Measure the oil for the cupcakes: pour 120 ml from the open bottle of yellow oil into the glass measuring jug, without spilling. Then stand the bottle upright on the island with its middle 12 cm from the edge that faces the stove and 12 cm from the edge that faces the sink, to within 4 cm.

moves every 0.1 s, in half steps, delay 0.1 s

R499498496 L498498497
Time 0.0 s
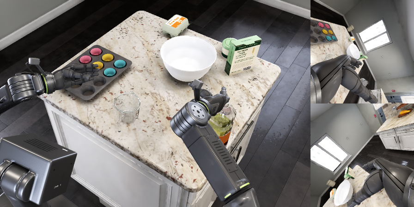C547 R538670420487527595596528505080t513490603i518589604m503590605r489590602l476588586e548675311 L453674441599490494490459409080t513510603i518411604m503411605r489410602l476412586e353721429

Rt500499500i500502500
Rt500493497i500508496m500505498r500502499
R499500498t499487493i500516491m500512493r500508496l499504497 L501500497
R499500498t500483489i500517489m500515490r500515491l499509493
Rt499486489i500515488m500515489r500516489l498515486
Ri500506494m500511492r500510492l499513488
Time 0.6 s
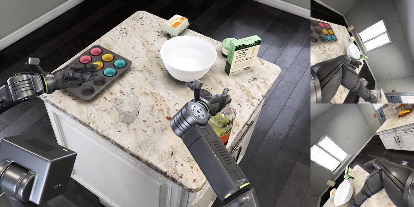C547 R538670420487527595596528505080t512477597i518600599m503600599r489598598l476590584e548675311 L453675441599490494491459409080t513510603i518411604m503411605r489410602l476412586e354721429

Ri500505494m500506495r500507494
Rt500499498r500504496 L498498497
Rt501499499l499503496
R501500497501500502500l499503496
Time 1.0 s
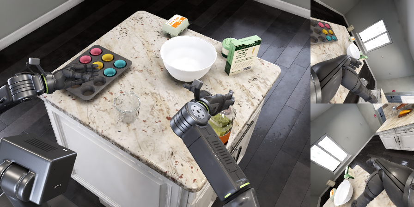C547 R538671420487527595596528504080t511469590i518609591m503611591r489610589l475602574e548675311 L453675441599490494490459409080t513510603i518411604m503411605r489410602l476412586e354721429

R500506500502500513500l499503496
R498520504504502531500e502506503
R497536509506506556500e503508505
R494554513506510582500e504512507
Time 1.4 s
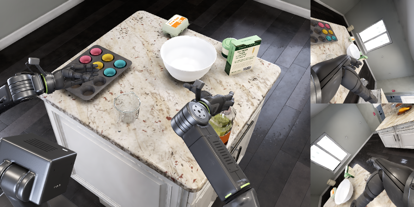C547 R538671420486526596594534505080t512469589i518610590m503611591r489611587l475604572e549675311 L452675441599490494490459409080t513510603i518411604m503411605r489410602l476412586e353721429

R492568517508518610500e507518510
R491578518507526637500e509522511
R486582519506538664500e510528512
R484580520501552686500e512530514
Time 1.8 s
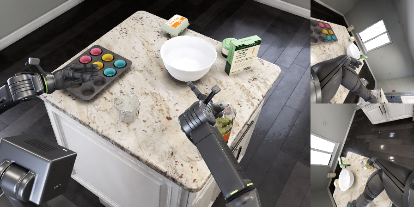C547 R537681423483514598565576500080t512469589i518610590m503611591r489611587l475604571e550677313 L452675441599490494491459409080t513510603i518411604m503411605r489410602l476412586e354721429

R483576518494566705500e513536516
R484566520485578721500e513538516
R490554521475588735500e513542516
R499538524464594747500e512544514
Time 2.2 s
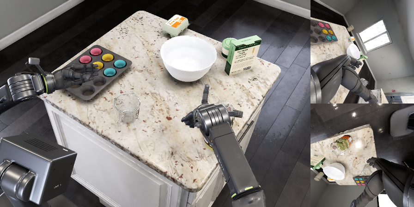C547 R535693427505509599465593493080t512469589i518610590m503611591r489611587l475604571e551682314 L453675441599490494491459409080t513510603i518411604m503411605r489410602l476412586e353721429

R515522526457594754500e512546514
R534508530452592757500e512548514
R560496532450588758500e512550514
R584490533451582753500e509548511
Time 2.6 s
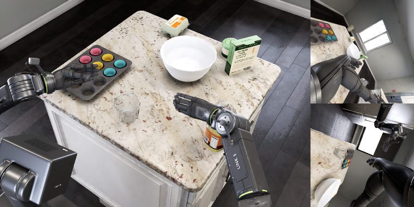C547 R537699431515550585403489523080t512469589i518610590m503611591r489611587l474604571e553689316 L452675441599490494491459409080t513510603i518411604m503411605r489410602l476412586e353721429

R606492530457574747500e508546509
R627498526465568734500
R639508518473562717500
R643520509482556697500
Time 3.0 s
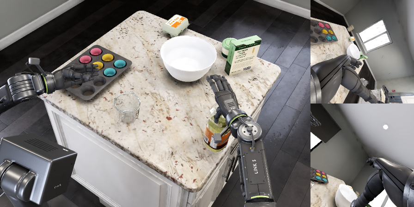C547 R549699436465561571496423564080t512469589i518610590m503611591r489611587l474605571e554695318 L453675441599490494491459409080t513510603i518411604m503411605r489410602l476412586e353721429

R635528502488550671500
R619532495495544645500
R598530493499536614500
R573526490500528584500
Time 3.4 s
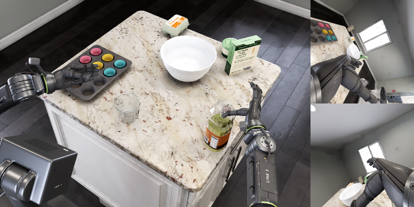C547 R569701438444521580574468560080t512469589i518610590m503611591r489611587l474605571e555700318 L453674441599490494491459409080t513510603i518411604m503411605r489410602l476412586e353721429

R547516491501518552500
R524510493
R509502496501504512500
hold
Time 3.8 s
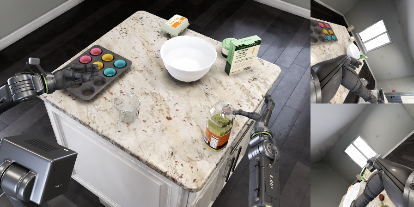C547 R579704437450501586586499550080t512469589i518610590m503611591r489611587l474605571e555702318 L453674441599490494491459409080t513510603i518411604m503411605r489410602l476412586e353721429

hold
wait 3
R498498497
R497498495
hold
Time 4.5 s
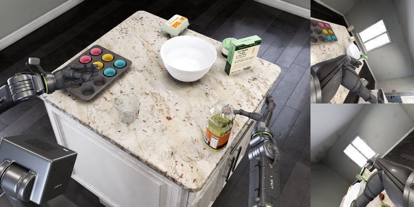C547 R580704437450500587587500550080t512469589i518610590m503611591r489611587l474605571e555702318 L453674441599490494491459409080t513510603i518411604m503411605r489410602l476412586e353721429

hold
R498498497
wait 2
L499500498
R498504497e499508503 L499506498e504510502
R498516497e499518503 L498518497e504520502
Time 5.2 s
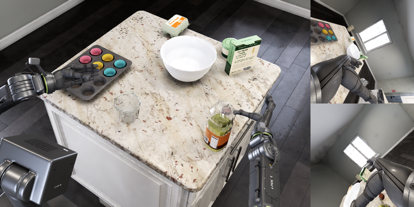C547 R579704437450500587587500550080t512469589i518610590m503611591r489611587l474605571e555702317 L453675441599490494491459409080t513510603i518411604m503411605r489410602l476412586e353721429

R498532497e499532503 L498532497e503534501
R499546498e499546506 L498546497e500546500
R499558498e501558504 L499558498e499556498
R499566498e501568504 L499566498e495564496
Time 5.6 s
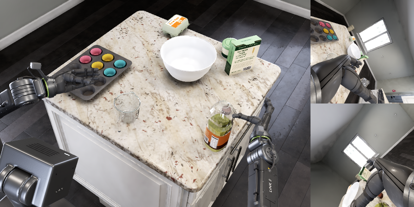C547 R579709437450500587587500550080t512469589i518610590m503611591r489611587l474605571e555706317 L453680441599490494491459409080t513510603i518411604m503411605r489410602l476412586e353725429

R499564498e501564504 L499564498e495562496
R498558497e499558503 L498558497e498556497
R498552497e499552503 L498552497e500552500
R498552497e499554503 L498552497e501554502
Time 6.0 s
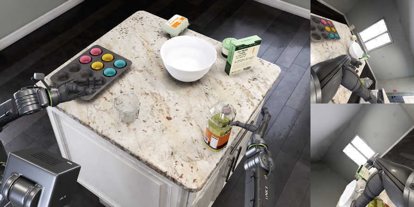C547 R580719437450500587587500550080t512469589i518610590m503611591r489611587l474605571e556716317 L453690441599490494490459409080t513510603i518411604m503411605r489410602l476412586e352735428

R499554498e499556506 L498556497e501556502
R499556498e499558506 L499558498e504560502
R499558498e501560504 L499560498e504562502
R498558497e499560503 L499558498e504562502
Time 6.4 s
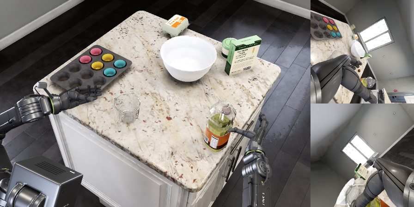C547 R580728437450500587587500550080t512469589i518610590m503611591r489611587l474605571e556725317 L453699441599490494491459409080t513510603i518411604m503411605r489410602l476412586e352743428

R498558497e499560503 L498558497e503562501
R498554497e499556503 L498554497e503558501
R499550498e499552506 L498550497e503554501
R499546498e499548506 L499548498e501550502
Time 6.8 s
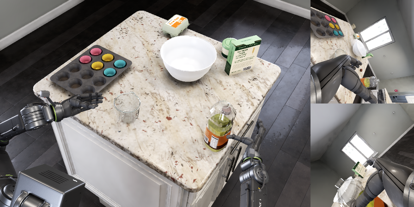C547 R579737437450500587587500550080t512469589i518610590m503611591r489611587l474605571e556734317 L453708441599490494491459409080t513510603i518411604m503411605r489410602l476412586e352752428

R499550498e499552506 L499550498e502552503
R499556498e499558503 L499556498e501558502
R499556498e499558503 L498554497e504558502
R499554498e499556503 L498554497e503558501
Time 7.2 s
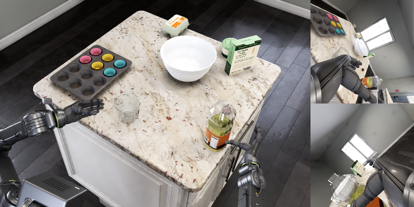C547 R580745437450500587587500550080t512469589i518610590m503611591r489611587l474605571e556742317 L453716441599490494491459409080t513510603i518411604m503411605r489410602l476412586e352760428

R498548497e499550503 L498548497e504552502
R498540497e499542503 L499540498e507550507
R498526497 L499528498e510538508
hold
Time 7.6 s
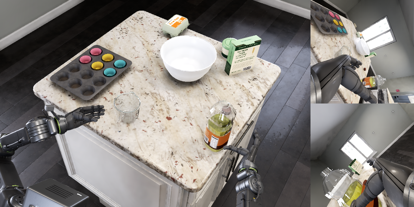C547 R580752437450500587587500550080t512469589i518610590m503611591r489611587l474605571e556750317 L453723441599490494491459409080t513510603i518411604m503411605r489410602l476412586e353769428

hold
hold
hold
hold
R495498525500492500500 L499506513511500502500
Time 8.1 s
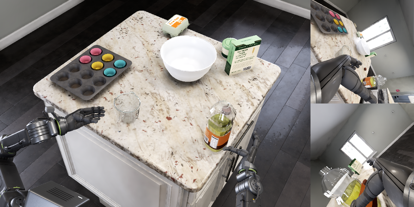C547 R579753437450500587587500550080t512469589i518610590m503611591r489611587l474605571e555752317 L453724441599490494490459409080t513510603i518411604m503411605r489410602l476412586e354771429

R488496551500486500500 L497510528521500503500
R475492579500480500500 L495518544533500507500
R466490590500482500500 L495526554540500507500
R456492586500486500500 L494532552547500510500
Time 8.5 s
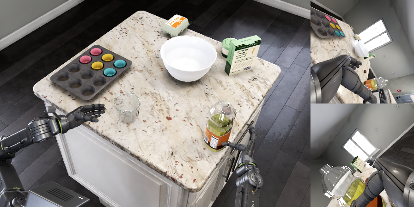C547 R577753445444500583583501556080t512469589i518610590m503611591r489611587l474605571e553749325 L453726445599493493491469405080t513510603i518411604m503411605r489410602l476412586e352773427

R453494574t500502502i500496503m500497502r500497503l501497504 L492536549549500508500
R456496560t500505504i500494505m500495504r500495504l501496505 L490540540550500510500
R463498546m500495504r500496504l501495505 L491542537550500510500
R477498530t500503503i500494504m500495504r500495504l501495505 L492540539550500510500
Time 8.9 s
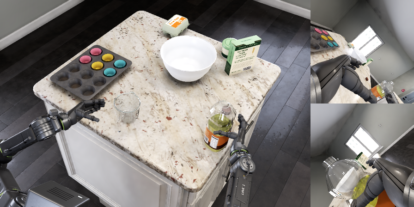C547 R571752456440500580580500560080t512472592i518606593m503607593r489607590l475601574e547749339 L451732453600500492492494401080t513510603i518411604m503411605r489410602l476412586e347776423

Ri500494504m500495504r500496504l501496504 L493538543550500510500
R495500503t500501502i500494504m500495504r500495504l501497503 L493536548550500510500
Rt500502501i500496503m500495503r500495504l500496504 L493538548550500510500
Rt500504502i500496503m500495503r500494504l500495504 L493536548550500510500
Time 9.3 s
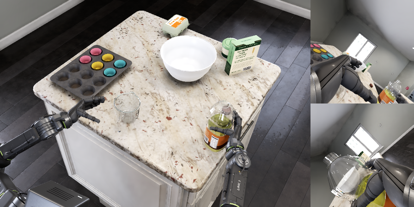C547 R568752460440500580580501560080t512474595i517599598m503601598r490602595l476596579e546749342 L450738460599508492491521403080t513510603i518411604m503411605r489410602l476412586e344779420

Rt500504502i500495503m500495503r500494504 L494536549552502509500
Rt500504502i500494503m500496503r500493504l500496503 L493536550552502509500
Rt500504502i500494503m500496503r500493503l500494504 L493536550550500510500
Rt500504503i500496503m500495503r500493502l500494504 L492536549550500510500
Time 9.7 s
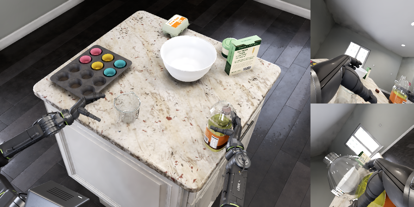C547 R568752459440500580580501560080t512479597i517593602m503596602r490594600l476591584e546749342 L450745469599516494488546412080t513510603i518411604m503411605r489410602l476412586e342777418

Rt500504503i500497502m500495503r500494501 L493536548550500510500
Rt500504502i500496502m500495502l500501499 L493536548550500510500
R498498497t500504502i500495502m500495501r500494501 L492536549550500510500
Rt500505503m500495500r500494500 L490536547550500510500
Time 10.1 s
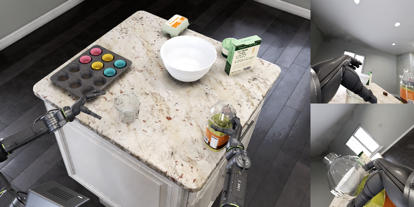C547 R569752459440500580580500560080t512484600i517589604m503590605r490587602l476587586e546749342 L449751477597522499484567427080t513510603i518411604m503411605r489410602l476412586e342771419

Ri500501500m500495500r500498500 L492536546550500510500
Rt500504502m500495500r500501500 L494536545550500510500
Rt500501500m500495500 L495536547550500510500
Rt500502501i500499500m500499500r500498501l500499500 L495538547550502510500
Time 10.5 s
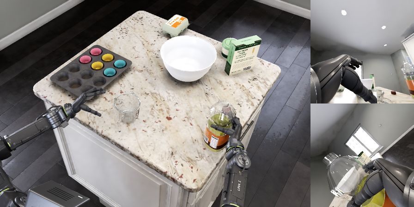C547 R568752459440500580580500560080t512486602i517589604m503584605r490587602l477587586e546749342 L447756485596527506480583448080t513510603i518411604m503411605r489410602l476412586e345771422

Rt501520505i500491502m500496500r500497501l500498501 L495538547550502510500
Rt501539506i500483504m500492501r500495501 L495538547550500510500
Rt502552502i500477503m500487500r500494501l499497502 L495538547550500510500
L495536547549500508500
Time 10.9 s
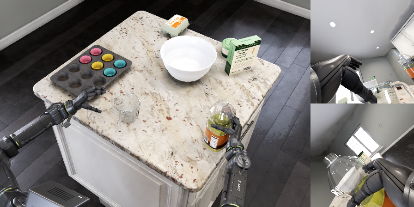C547 R568752459440500580580500560080t513490603i517585605m503583605r489586602l477586587e546749342 L446762493595530513475593472080t513510603i518411604m503411605r489410602l476412586e350775426

Rt500543499i500478503m500485500r501492501l500496502 L495536544547500510500
Rr501491501 L496534541543500510500
Rt499541498 L496528534536500507500
Rl500498501 L497518521525500505500
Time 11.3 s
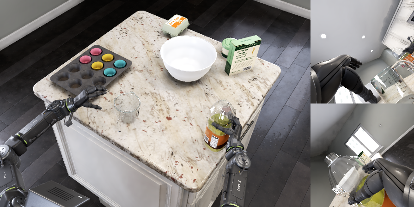C547 R568752459440500580580500560076t514495605i517584606m503582606r490585602l477585587e546749342 L446768500593531520469595496080t513510603i518411604m503411605r489410602l476412586e358779430

Ri500478502m500486499l500501500
hold
Rt498541498i500479502l500497502
hold
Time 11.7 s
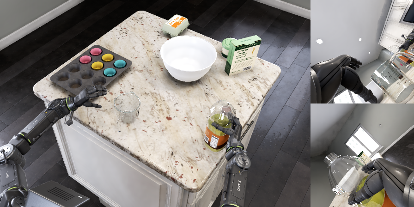C547 R568752459440500580580501560074t513495604i517581606m503582606r490584602l477586587e546749342 L445770503592531523468595504080t513510603i518411604m503411605r489410602l476412586e362780431

Rt498541499i501482502r500491501l500496502
hold
hold
hold
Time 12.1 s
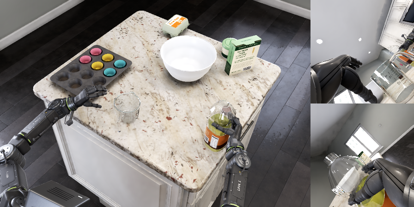C547 R568752459440500580580501560075t513494604i517581606m503582605r489584602l477585588e546749342 L445770503592531523468595503080t513510603i518411604m503411605r489410602l476412586e362780431

L498496497
hold
Rt497541499r501491501l500497501
hold
Rl501500500
Rl500502499
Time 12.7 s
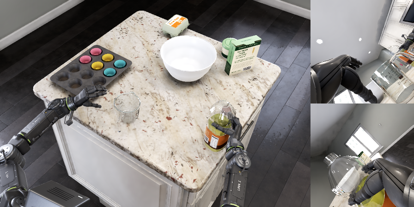C547 R568752459440500580580501560075t513494604i517581606m503582605r489584602l477584587e546749342 L445770503592531523468595503080t513510603i518411604m503411605r489410602l476412586e361780431

hold
R498488497t497541499l500496502
R498468497
R488450501501504494500l500495502
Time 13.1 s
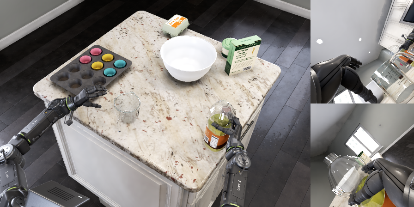C547 R568752459440500580580501560075t512494604i517581606m503582605r489584602l477585587e546749342 L445770503592531523468595503080t513510603i518411604m503411605r489410602l476412586e361780431

R469436508504510488500
R441444515508516480500i501484502m501487500
R416464525508522473500
R402484529511526469500t502541500l499495503
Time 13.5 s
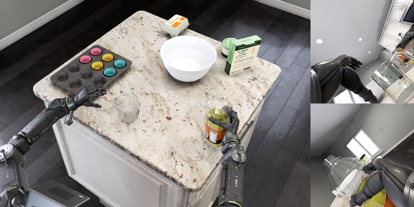C547 R564745462445502583583494555075t509493604i517581607m503581606r489584602l477585587e546746341 L445770503592531523468595503080t513510603i518411604m503411605r489410602l476412586e361780431

R398494531511528466500
R402494529513530465500e465632549 L499498496
R406492529513532465500t502541500r501492501l500496502e449610558
R403494528516532466500e438592565
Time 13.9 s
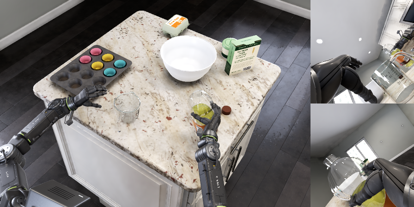C547 R548746468458508591588476542075t510493604i516581606m503581606r489584602l476585588e545764344 L445770503592531523468595503080t513510603i518411604m503411605r489410602l476412586e361780431

R400498530516532466500e428578569
R398502534516532466500e421564569
R394502536515532464500e415550568
R392502536513530465500e413536567 L499496496
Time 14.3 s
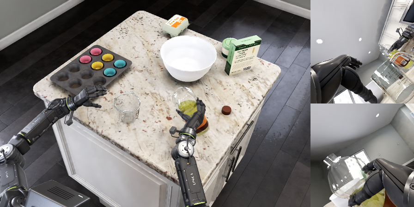C547 R534747473477507597587458524075t512493604i516581606m503581606r489583603l476584588e535777354 L445770503592531523468595503080t513510603i518411604m503411605r489410602l476412586e361780431

R392502536512530463500e410524564
R395502533511528462500e414510562
R401502532510528460500e422488556
R411498528508526458500e435470547
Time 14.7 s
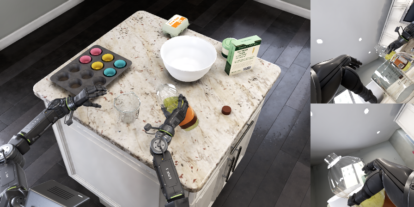C547 R518748480494505600581441508075t514493604i516581606m503580606r489583603l476583588e522782363 L445770503592531523468595503080t513510603i518411604m503411605r489410602l476412586e361780431

R422494523505524456500e448454541
R437490518502522453500t496542499e460448534
R450486511497518452500e473448528
R461482509496518450500t494542499i503483502m501489500e475450524
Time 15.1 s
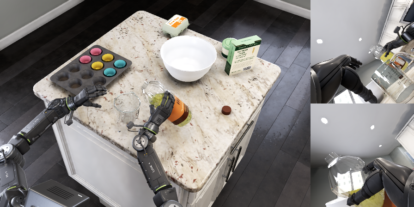C547 R507748484508502600566425496075t515493604i515581606m503580606r489582603l476583589e513777370 L445770503592531523468595503080t513510603i518411604m503411605r489410602l476412586e361780431

R465482509494516451500e477452520
R467482508492516452500t492542499l501498501e476456518
R467482508492516452500e474464515
R468482507493514457500
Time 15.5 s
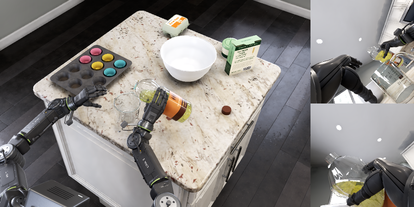C547 R501746486517501599546411493075t515492604i516580607m503580606r489582603l476582589e510770373 L445770503592531523468595503080t513510603i518411604m503411605r489410602l476412586e361780431

R474484505493512461500t491542499
R479488502495510470500
Rt489542499r502494500l502499501
R495492496498502487500
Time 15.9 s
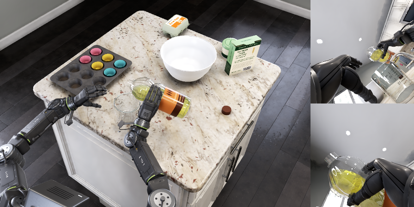C547 R498745488524501597529404494075t515492604i516580607m503580606r489582603l476582589e506766375 L445770503592531523468595503080t513510603i518411604m503411605r489410602l476412586e361780431

hold
R498494494500500493500t489543499i503485502r501493501l501498501
hold
R498494494
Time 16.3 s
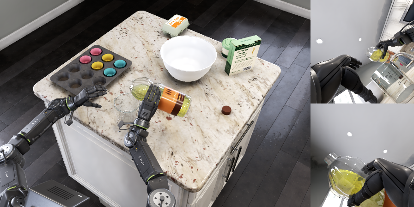C547 R497745488524500597526404494076t513491604i516580607m503579606r490582603l477582589e506766375 L445770503592531523468595503080t513510603i518411604m503411605r489410602l476412586e361780431

R498494494498500494500t489543499i503485502m501490500r501494500l501499500
hold
hold
Rt502547499i500481501m500491498r500495500l500496502
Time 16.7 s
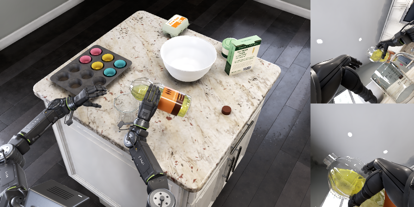C547 R497745488525500597525403494076t512491603i517581607m504579607r490582603l477583589e506766375 L445770503592531523468595503080t513510603i518411604m503411605r489410602l476412586e361780431

hold
hold
Rt498547499i501482501m500490499r501495500
Rt496550496i502478499m501487498r501495500l500498501
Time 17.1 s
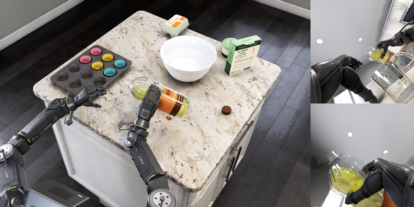C547 R497745488525500597525403494074t520492604i515579606m503579606r489580602l476580590e506766375 L445770503592531523468595503080t513510603i518411604m503411605r489410602l476412586e361780431

hold
hold
Rt494550495i503478499m501486498r501494500l501497501
hold
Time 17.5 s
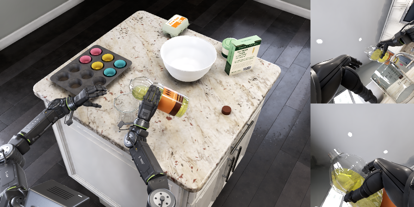C547 R497745488525501597525403494071t524494604i514578606m503579605r489580602l476579590e506766375 L445770503592531523468595503080t513510603i518411604m503411605r489410602l476412586e361780431

hold
R501490494499500488500t492549495l501496501
R502488496497500481500
R502486496496500476500
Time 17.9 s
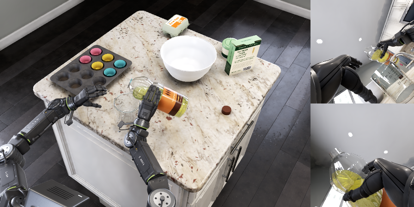C547 R497745488525500597524403494071t526495604i514578605m503578605r489579602l476576591e506766375 L445770503592531523468595503080t513510603i518411604m503411605r489410602l476412586e361780431

R501488497493500476500r501494500l501500500
R501488497496500479500
R501488497
R502490496498500489500
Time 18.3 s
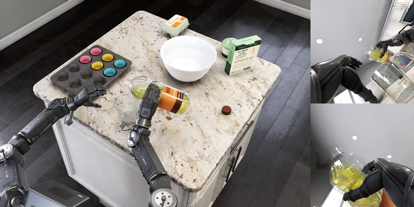C547 R497744488525500597514401497071t527495604i514578605m503578605r489578602l477577591e508765375 L445770503592531523468595503080t513510603i518411604m503411605r489410602l476412586e361780431

Rt490549495l500498501
hold
hold
R498494494
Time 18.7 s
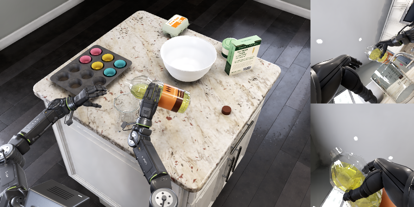C547 R498743489525501597512401498071t527495604i514578605m503578605r489578602l476576591e508764375 L445770503592531523468595503080t513510603i518411604m503411605r489410602l476412586e361780431

hold
hold
Rt488549495
R500492493
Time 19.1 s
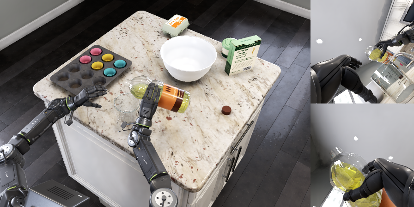C547 R498743489525501597512401498071t527495604i514578605m503578605r489578602l476576591e508764375 L445770503592531523468595503080t513510603i518411604m503411605r489410602l476412586e361780431

R501492490
hold
hold
hold
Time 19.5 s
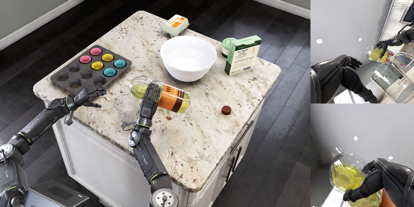C547 R498743488525501597512401498071t527494604i514578605m503578605r489578602l476576591e509764374 L445770503592531523468595503080t513510603i518411604m503411605r489410602l476412586e361780431

hold
R500494493498500487500
R502496492497500481500
R503496491495500474500
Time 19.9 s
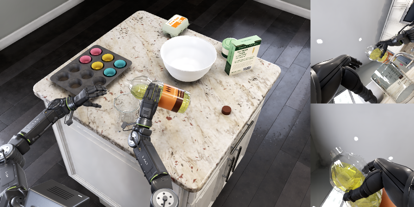C547 R498743488525501597510401498071t527494604i514578605m503578605r489578602l476576591e509764374 L445770503592531523468595503080t513510603i518411604m503411605r489410602l476412586e361780431

R504498492494500473500t491550494m501486498l501497501
R503498493495500474500
R501498494495500477500
R500498493496500483500
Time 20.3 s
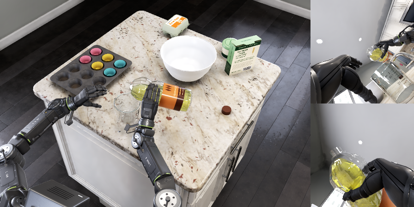C547 R498744488525500597498400501070t528495604i514578605m503577605r489578602l476576592e511763373 L445770503592531523468595503080t513510603i518411604m503411605r489410602l476412586e361780431

R502496492498500487500
hold
hold
hold
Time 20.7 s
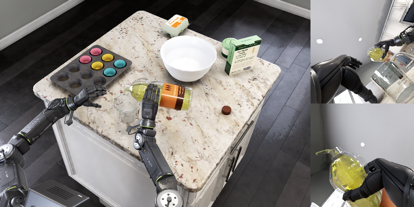C547 R499744488525500597493400502070t528495603i514578605m503577605r489578602l476575592e513762373 L445770503592531523468595503080t513510603i518411604m503411605r489410602l476412586e361780431

hold
hold
hold
R498494494499500496500
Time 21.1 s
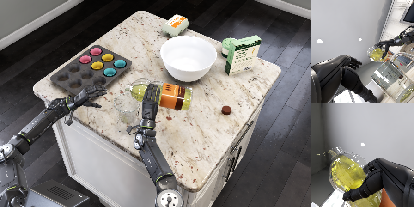C547 R499744488525500597493400502070t528495603i514578605m503577605r489578602l476575592e513762373 L445770503592531523468595503080t513510603i518411604m503411605r489410602l476412586e361780431

hold
hold
hold
R500494493499500496500
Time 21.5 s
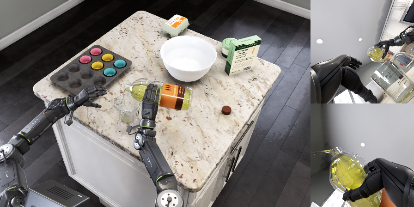C547 R499744488525500597492400502070t528495603i514578605m503577605r489578602l476575592e513762373 L445770503592531523468595503080t513510603i518411604m503411605r489410602l476412586e361780431

hold
hold
R499494496
hold
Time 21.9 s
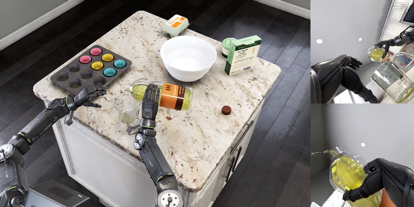C547 R499744488525501597492400503070t528495603i514578605m503577605r489578602l476575592e513762372 L445770503592531523468595503080t513510603i518411604m503411605r489410602l476412586e361780431

hold
hold
hold
hold
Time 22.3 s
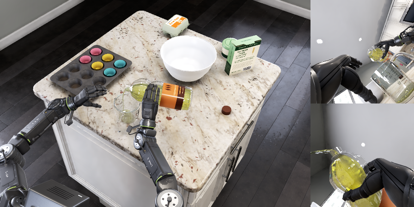C547 R499745488525500597492400503070t528495603i514578605m503577605r489578602l476575592e513762373 L445770503592531523468595503080t513510603i518411604m503411605r489410602l476412586e361780431

hold
R498494494501500494500
hold
hold
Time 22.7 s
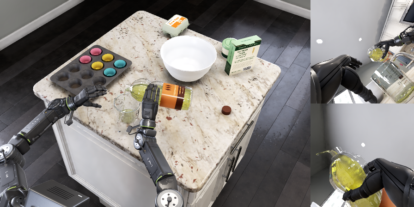C547 R499745488525500597492400502070t528495603i514578605m503577605r489578602l476575592e513762373 L445770503592531523468595503080t513510603i518411604m503411605r489410602l476412586e361780431

hold
R500494493499500496500
hold
hold
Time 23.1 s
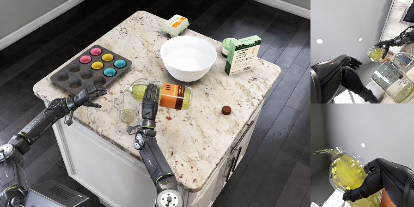C547 R499745488525500597491400502070t528495603i514578605m503577605r489578602l476575592e513762373 L445770503592531523468595503080t513510603i518411604m503411605r489410602l476412586e361780431

hold
hold
hold
hold
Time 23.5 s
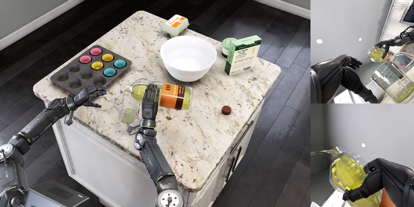C547 R499745488525500597491400503070t528495603i514578605m503577605r489578602l476575592e513762372 L445770503592531523468595503080t513510603i518411604m503411605r489410602l476412586e361780431

hold
hold
hold
hold
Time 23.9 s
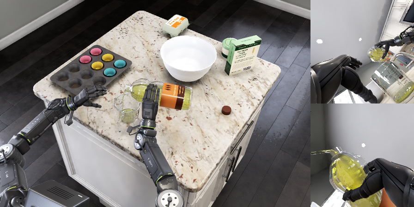C547 R499745488525500597491400503070t528495603i514578605m503577605r489578602l476575592e513762372 L445770503592531523468595503080t513510603i518411604m503411605r489410602l476412586e361780431

hold
hold
hold
hold
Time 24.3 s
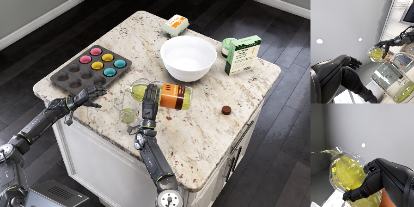C547 R499745488525500597491400503070t528495603i514578605m503577605r489578602l476575592e513762372 L445770503592531523468595503080t513510603i518411604m503411605r489410602l476412586e361780431

hold
hold
hold
hold
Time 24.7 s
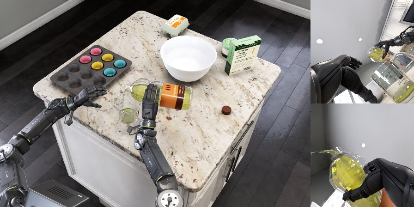C547 R499745488525500597491400503070t528495603i514578605m503577605r489578602l476575592e513762372 L445770503592531523468595503080t513510603i518411604m503411605r489410602l476412586e361780431

R498494494499500496500
hold
hold
hold
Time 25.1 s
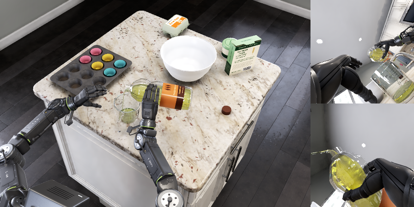C547 R499745488525500597490401503070t528495603i514578605m503577605r489578602l476575592e513762372 L445770503592531523468595503080t513510603i518411604m503411605r489410602l476412586e361780431

hold
hold
hold
hold
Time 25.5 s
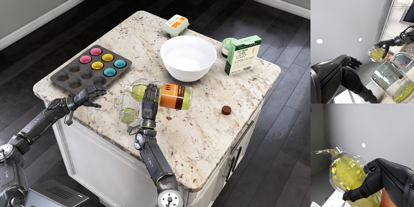C547 R499745488525500597490401503070t528495603i514578605m503577605r489578602l476575592e513762372 L445770503592531523468595503080t513510603i518411604m503411605r489410602l476412586e361780431

hold
hold
hold
R499494496501500494500
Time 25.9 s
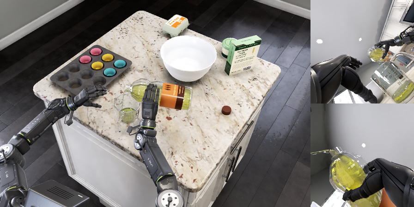C547 R499745488525500597490401503070t528495603i514578605m503577605r489578602l476575592e513762372 L445770503592531523468595503080t513510603i518411604m503411605r489410602l476412586e361780431

hold
hold
hold
hold
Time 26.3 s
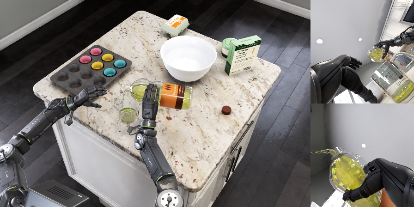C547 R499745488525500597489401503070t528495603i514578605m503577605r489578602l476575592e513762373 L445770503592531523468595503080t513510603i518411604m503411605r489410602l476412586e361780431

hold
hold
R500494493
hold
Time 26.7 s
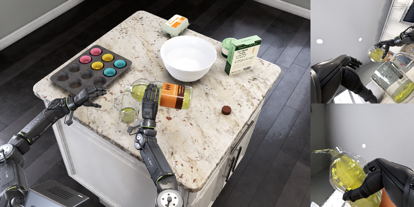C547 R499745488525500597489401503070t528495603i514578605m503577605r489578602l476575592e513762373 L445770503592531523468595503080t513510603i518411604m503411605r489410602l476412586e361780431

hold
hold
hold
hold
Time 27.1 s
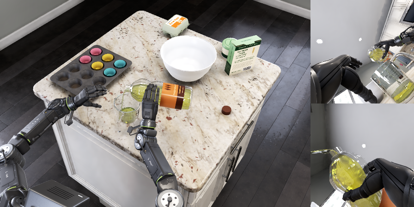C547 R499745488525500597489401503070t528495604i514578605m503577605r489578602l476575592e513762372 L445770503592531523468595503080t513510603i518411604m503411605r489410602l476412586e361780431

hold
hold
hold
hold
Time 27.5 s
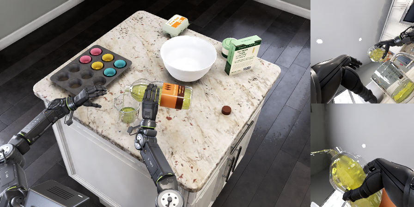C547 R499745488525500597489401503070t528495604i514578605m503577605r489578602l476575592e513762372 L445770503592531523468595503080t513510603i518411604m503411605r489410602l476412586e361780431

R498494494499500498500
hold
hold
hold
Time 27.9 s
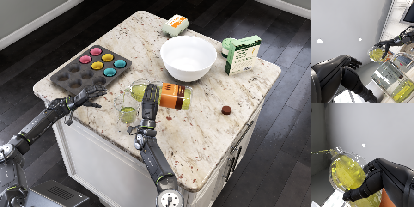C547 R499745488525500597489401503070t528495604i514578605m503577605r489578602l476575592e514762372 L445770503592531523468595503080t513510603i518411604m503411605r489410602l476412586e361780431

hold
hold
hold
hold
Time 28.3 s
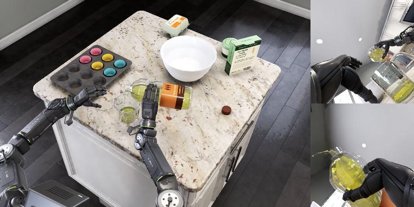C547 R499745488525501597490401503070t528495604i514578605m503577605r489578602l476575592e514762372 L445770503592531523468595503080t513510603i518411604m503411605r489410602l476412586e361780431

hold
hold
hold
hold
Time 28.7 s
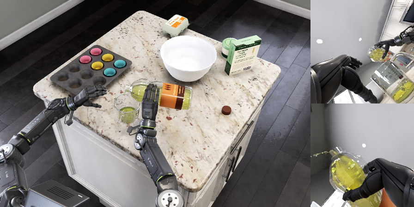C547 R499745488525501597490401503070t528495604i514578605m503577605r489578602l476575592e514762372 L445770503592531523468595503080t513510603i518411604m503411605r489410602l476412586e361780431

hold
hold
hold
hold
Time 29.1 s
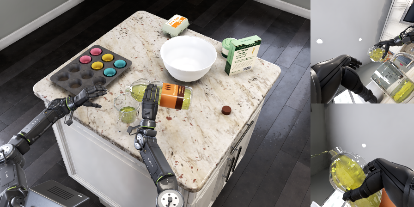C547 R499745488525501597490401503070t528495604i514578605m503577605r489578602l476575592e514762372 L445770503592531523468595503080t513510603i518411604m503411605r489410602l476412586e361780431

hold
R501494494502500499500
R501494494502500503500
R501492494504500509500
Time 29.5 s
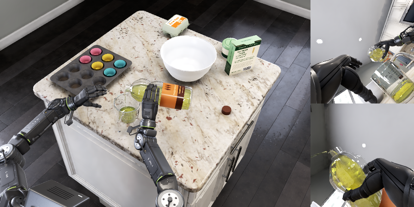C547 R499745488525500597490401503070t528495604i514578605m503578605r489578602l476575592e514762372 L445770503592531523468595503080t513510603i518411604m503411605r489410602l476412586e361780431

R498492494505500516500
R498490494507500522500
R498492494507500522500
R498492494508500519500
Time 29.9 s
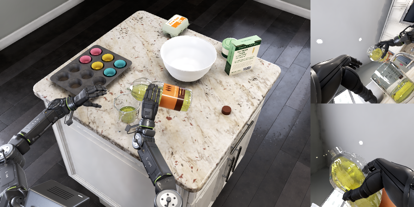C547 R499744488525501597500400501070t528495604i514578605m503577605r489578602l476575592e512763373 L445770503592531523468595503080t513510603i518411604m503411605r489410602l476412586e361780431

R498494494505500511500
R498494494503500505500
hold
hold
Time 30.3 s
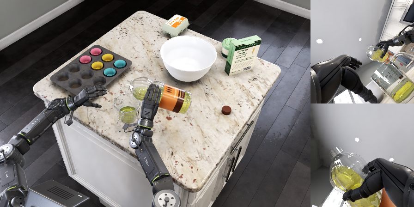C547 R499744488525500597509400498070t528495604i514578605m503577605r489578602l476575592e510765374 L445770503592531523468595503080t513510603i518411604m503411605r489410602l476412586e361780431

hold
hold
hold
hold
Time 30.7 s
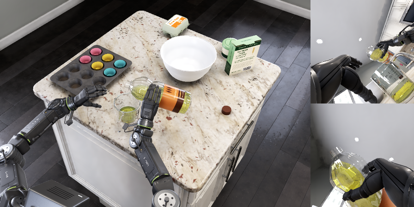C547 R499744488525500597509400498070t528495604i514578605m503577605r489578602l476575592e510765374 L445770503592531523468595503080t513510603i518411604m503411605r489410602l476412586e361780431

hold
hold
hold
hold
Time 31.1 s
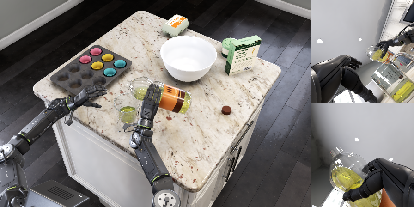C547 R499744488525500597509400498070t528495604i514578605m503577605r489578602l476575592e510765374 L445770503592531523468595503080t513510603i518411604m503411605r489410602l476412586e361780431

hold
hold
hold
hold
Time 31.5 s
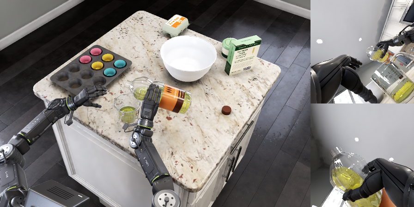C547 R499744488525500597509400498070t528495603i514578605m503577605r489578602l476575592e510765374 L445770503592531523468595503080t513510603i518411604m503411605r489410602l476412586e361780431

R500494493
R506496491502498503500 L492492496
R512498490503496512500 L484486498
R521502488507492524500 L476482499
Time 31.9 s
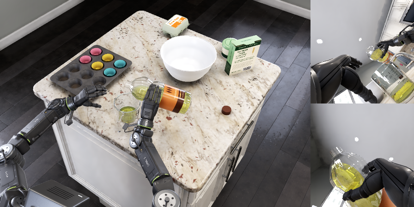C547 R499744488524500597510401498070t528495604i514578605m503577605r489578602l476575592e510765374 L445770503592531523468595503080t513510603i518411604m503411605r489410602l476412586e361780431

R526506485507490532500 L472478502
R531508485508490538500 L469476501
R532506483509490539500 L468476502
R532506483509490539500 L465474502
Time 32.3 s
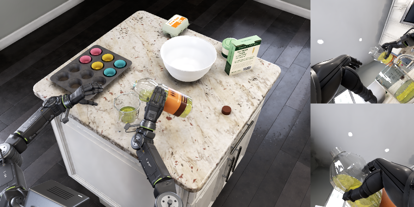C547 R503746486519501598529404496070t528495604i514578605m503577605r489578602l476575592e512767373 L441767504592531523468595503080t513510603i518411604m503411605r489410602l476412586e359778431

R533506481509488539500e513516491 L465474502
R532504476509488539500e521506488 L468474502
R537504469508486541500e534506482 L471476500
R542502458507486539500e548510471 L474478500
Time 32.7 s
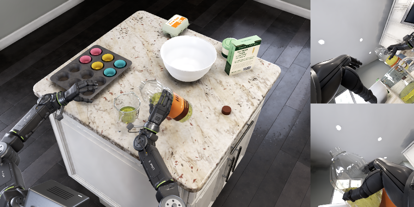C547 R508748484513501599551414494070t528495604i514578605m503577605r489578602l476575592e514770371 L435763505592531523468595503080t513510603i518411604m503411605r489410602l476412586e357776430

R544500447507484539500e557518462 L476480499
R545496434505482537500e568520450 L478482500
R549492425505480537500e573522440 L482484498
R551492418505480537500e575522431
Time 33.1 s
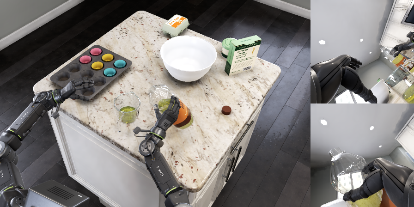C547 R515749477504501600570428498070t526495604i514578605m503578605r489578602l476576591e523772366 L432761505592531523468595503080t513510603i518411604m503411605r489410602l476412586e356774430

R552490415505478537500e568532426 L492492496
R552492413507478539500t493549494i503477499
R552490413507478539500e550548424
R552490413507478539500e539558424
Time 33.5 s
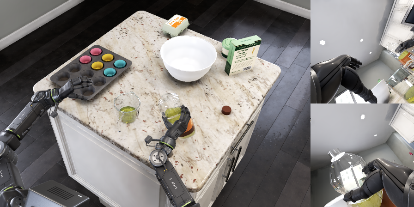C547 R523748465493499600584446505070t525495604i514578605m502578605r489579602l476576591e535777354 L430760505592531523468595503080t513510603i518411604m503411605r489410602l476412586e356774430

R551490414505478537500t495549494i503478499l500497501e531558424
R552490415505480537500e525556426
R550490416507480536500t497549494r500493500
R546490424508482533500
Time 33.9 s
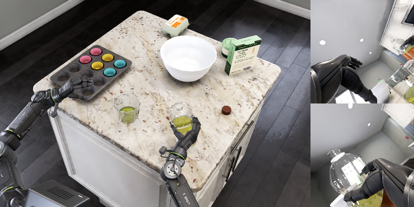C547 R531748452482495598592465515070t524495604i514578605m502578605r489579602l476577591e541785342 L430760505592531523468595503080t513510603i518411604m503411605r489410602l476412586e356774430

R537492437507484529500e517524443
R523492456e507518464
R512494475502494511500t499549494
hold
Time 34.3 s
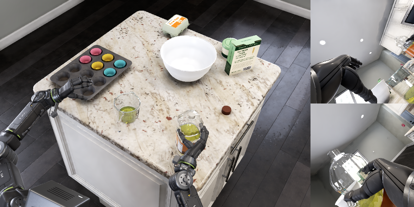C547 R536747443476489596595478522070t524495604i514578605m502578605r488579602l476577591e545790332 L430760505592531523468595503080t513510603i518411604m503411605r489410602l476412586e356774430

hold
R499494496503500501500
R499494496504500502500
Rt500549493l499496501
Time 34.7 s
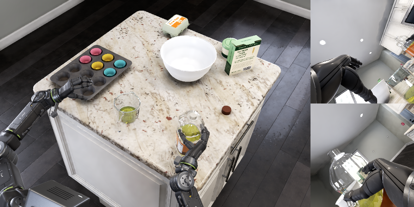C547 R536747442475489596595479522070t525495604i514578605m502578605r488579602l476577591e545790331 L430760506592531523468595503080t513510603i518411604m503411605r489410602l476412586e356773430

R499494496
hold
R499494496501500502500
hold
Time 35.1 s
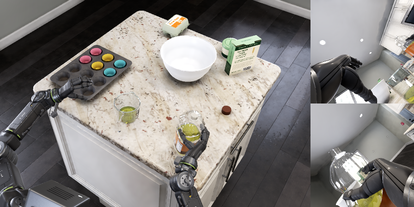C547 R536747442475488596595480522070t528495604i514578605m502578605r488578602l476576591e544791331 L430760506592531523468595503080t513510603i518411604m503411605r489410602l476412586e356773430

L500496493
hold
hold
hold
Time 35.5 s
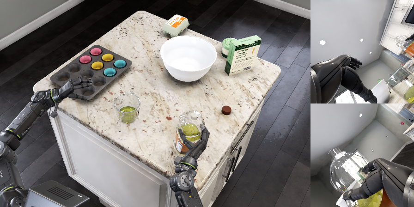C547 R536747442475488596596480522070t528495604i514578605m502578605r488578602l476576591e544790331 L430760505592531523468595503080t513510603i518411604m503411605r489410602l476412586e356773430

R499500496494500499500
R499504496488502496500
R499508496481502493500
R499512496480502492500
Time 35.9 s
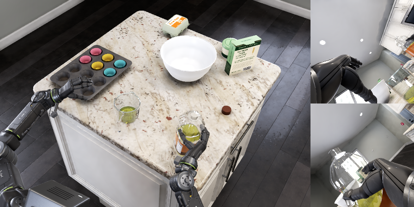C547 R537748442476492597595480522070t528496604i514578605m502578605r488578602l476576591e545789331 L430760505592531523468595503080t513510603i518411604m503411605r489410602l476412586e356773430

R499516496481502493500
R499516496487502494500
R499516496
R499514496
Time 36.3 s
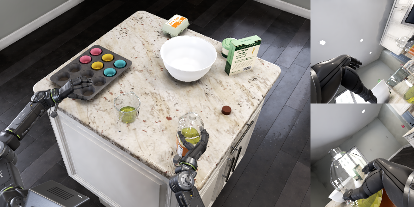C547 R537751442477503597595479523070t528496604i514578605m502578605r488578602l476576591e547786330 L430760505592531523468595503080t513510603i518411604m503411605r489410602l476412586e356773430

hold
R499502496500500500500
hold
hold
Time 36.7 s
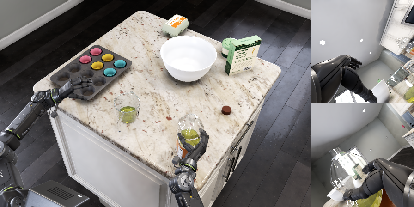C547 R537753442477504597595478523070t528496604i514578605m502578605r488578602l476576592e547787329 L430760505592531523468595503080t513510603i518411604m503411605r489410602l476412586e356773430

Rt497548494i502477499m500485498r501493500l501497501
hold
hold
hold
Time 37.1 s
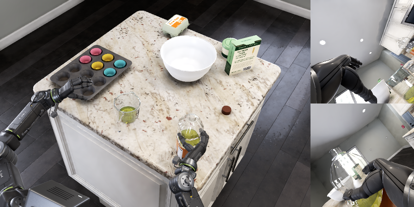C547 R536753442477504597595478523069t528496604i513578605m501578605r488578602l476576592e547787329 L430760505592531523468595503080t513510603i518411604m503411605r489410602l476412586e356773430

R501496497
R499498498
R499498498500500500500
R501498497
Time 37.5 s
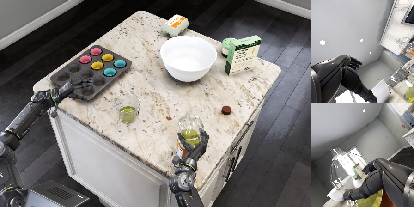C547 R536753443477504597595478523069t528496604i513578605m501578605r488578602l476576592e547787330 L430760505592531523468595503080t513510603i518411604m503411605r489410602l476412586e356773430

hold
Rt496547494m502485498
hold
hold
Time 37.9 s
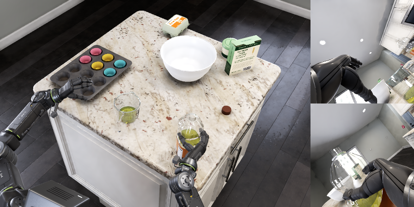C547 R537753443477505597595478524069t528496604i513578605m502578605r488578602l476576592e547787330 L430760505592531523468595503080t513510603i518411604m503411605r489410602l476412586e356773430

R499496496
hold
Rt495547494
hold
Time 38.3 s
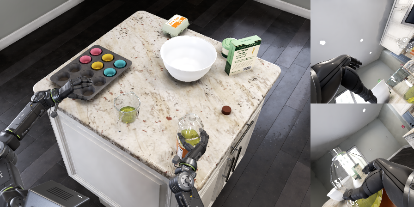C547 R537753443477505597595478524069t528496604i513578605m502578605r488578602l476576592e547787330 L430760505592531523468595503080t513510603i518411604m503411605r489410602l476412586e356773430

R501498497t497529501i502486501m501491500r501496500l500498501
Rt499505501i500498500m500498500r500499500l500499500
Rt500499500i500501500m500501500r500501500l500501500
R499498496t500499500i500501500m500501500r500502500l500502499
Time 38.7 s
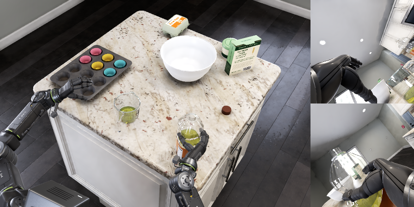C547 R537753443477504597595478523073t528493603i513579605m502578605r488579602l476576591e547787330 L430760505592531523468595503080t513510603i518411604m503411605r489410602l476412586e356773430

Rt500500501i500502500m500502500r500502500
Rt500500501i500502500m500502500r500503500l500503499
Rt495497500i501505500m501509500r500507500l500508496
Rt493491496i503514496m501514497r501514498l499516491
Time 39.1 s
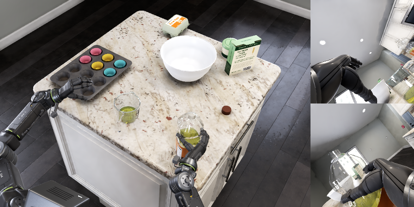C547 R537753443477504597595478523080t529490603i512583605m502582605r488582602l476578591e547787330 L430760505592531523468595503080t513510603i518411604m503411605r489410602l476412586e356773430

Rt485486492i504520491m501515495r501517494l501516490 L501498497
Rt488487491i505518490m501513493r501513493l500515489
Rt492495496i503507495r500508495
Ri501500499
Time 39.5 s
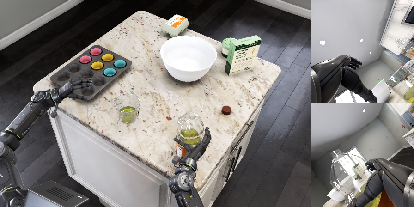C547 R536753443477504597595478524080t514476595i517603596m503599600r489600596l477594581e546787330 L430760505592531523468595503080t513510603i518411604m503411605r489410602l476412586e356773430

R502498489t499497497i500503497m500507495r500507495l499507493
R506496472t500493494i500508494m500510493r500508493l498509491
R512494449r500508494
R517490424t500496496
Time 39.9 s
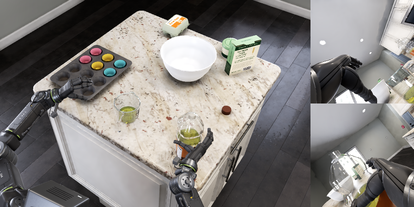C547 R537753441477504597595478523080t513471591i518608592m503608593r489608590l475602574e547787329 L430760505592531523468595503080t513510603i518411604m503411605r489410602l476412586e356773430

R522488406l499503497e528486412
R522486399
R520488410
R512492439
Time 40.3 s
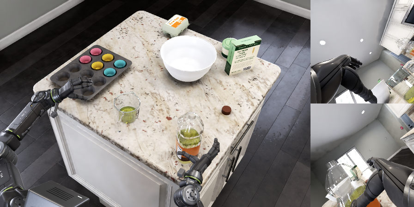C547 R540751427477504597595478523080t513469589i518610590m503611591r489611588l474604571e551786317 L430760505592531523468595503080t513510603i518411604m503411605r489410602l476412586e356774430

hold
R501498487
hold
hold
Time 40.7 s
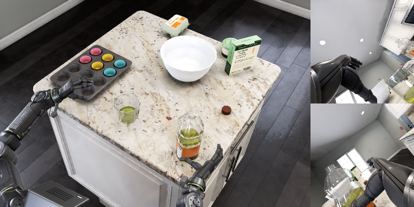C547 R541751422477504597595478523080t513469589i518610590m503611591r489611588l474605571e552785310 L430760505592531523468595503080t513510603i518411604m503411605r489410602l476412586e356774430

hold
hold
hold
hold
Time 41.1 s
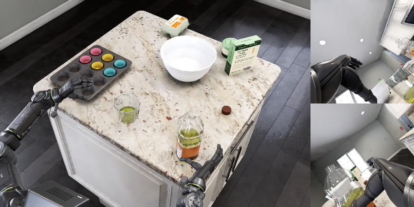C547 R541751422477504597595478523080t513469589i518610590m503611591r489611588l474605571e552785309 L430760505592531523468595503080t513510603i518411604m503411605r489410602l476412586e356774430

hold
hold
hold
hold
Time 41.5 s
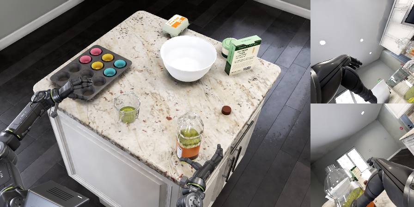C547 R541751422477504597595478523080t513469589i518610590m503611591r489611588l474605571e552785309 L430760505592531523468595503080t513510603i518411604m503411605r489410602l476412586e356774430

hold
hold
hold
hold
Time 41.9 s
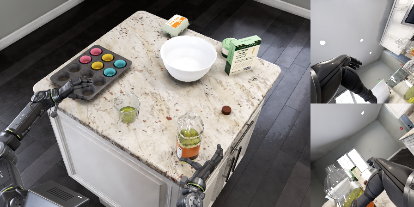C547 R541751422477504597595478523080t513469589i518610590m503611591r489611588l474605570e552785309 L430760505592531523468595503080t513510603i518411604m503411605r489410602l476412586e356774430

hold
hold
hold
hold
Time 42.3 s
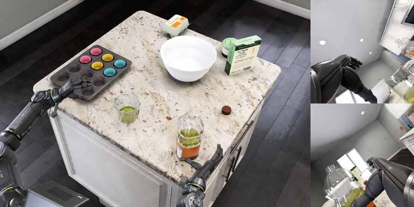C547 R541751422477504597595478523080t513469589i518610590m503611591r489611588l474605570e552785309 L430760505592531523468595503080t513510603i518411604m503411605r489410602l476412586e356774430

done
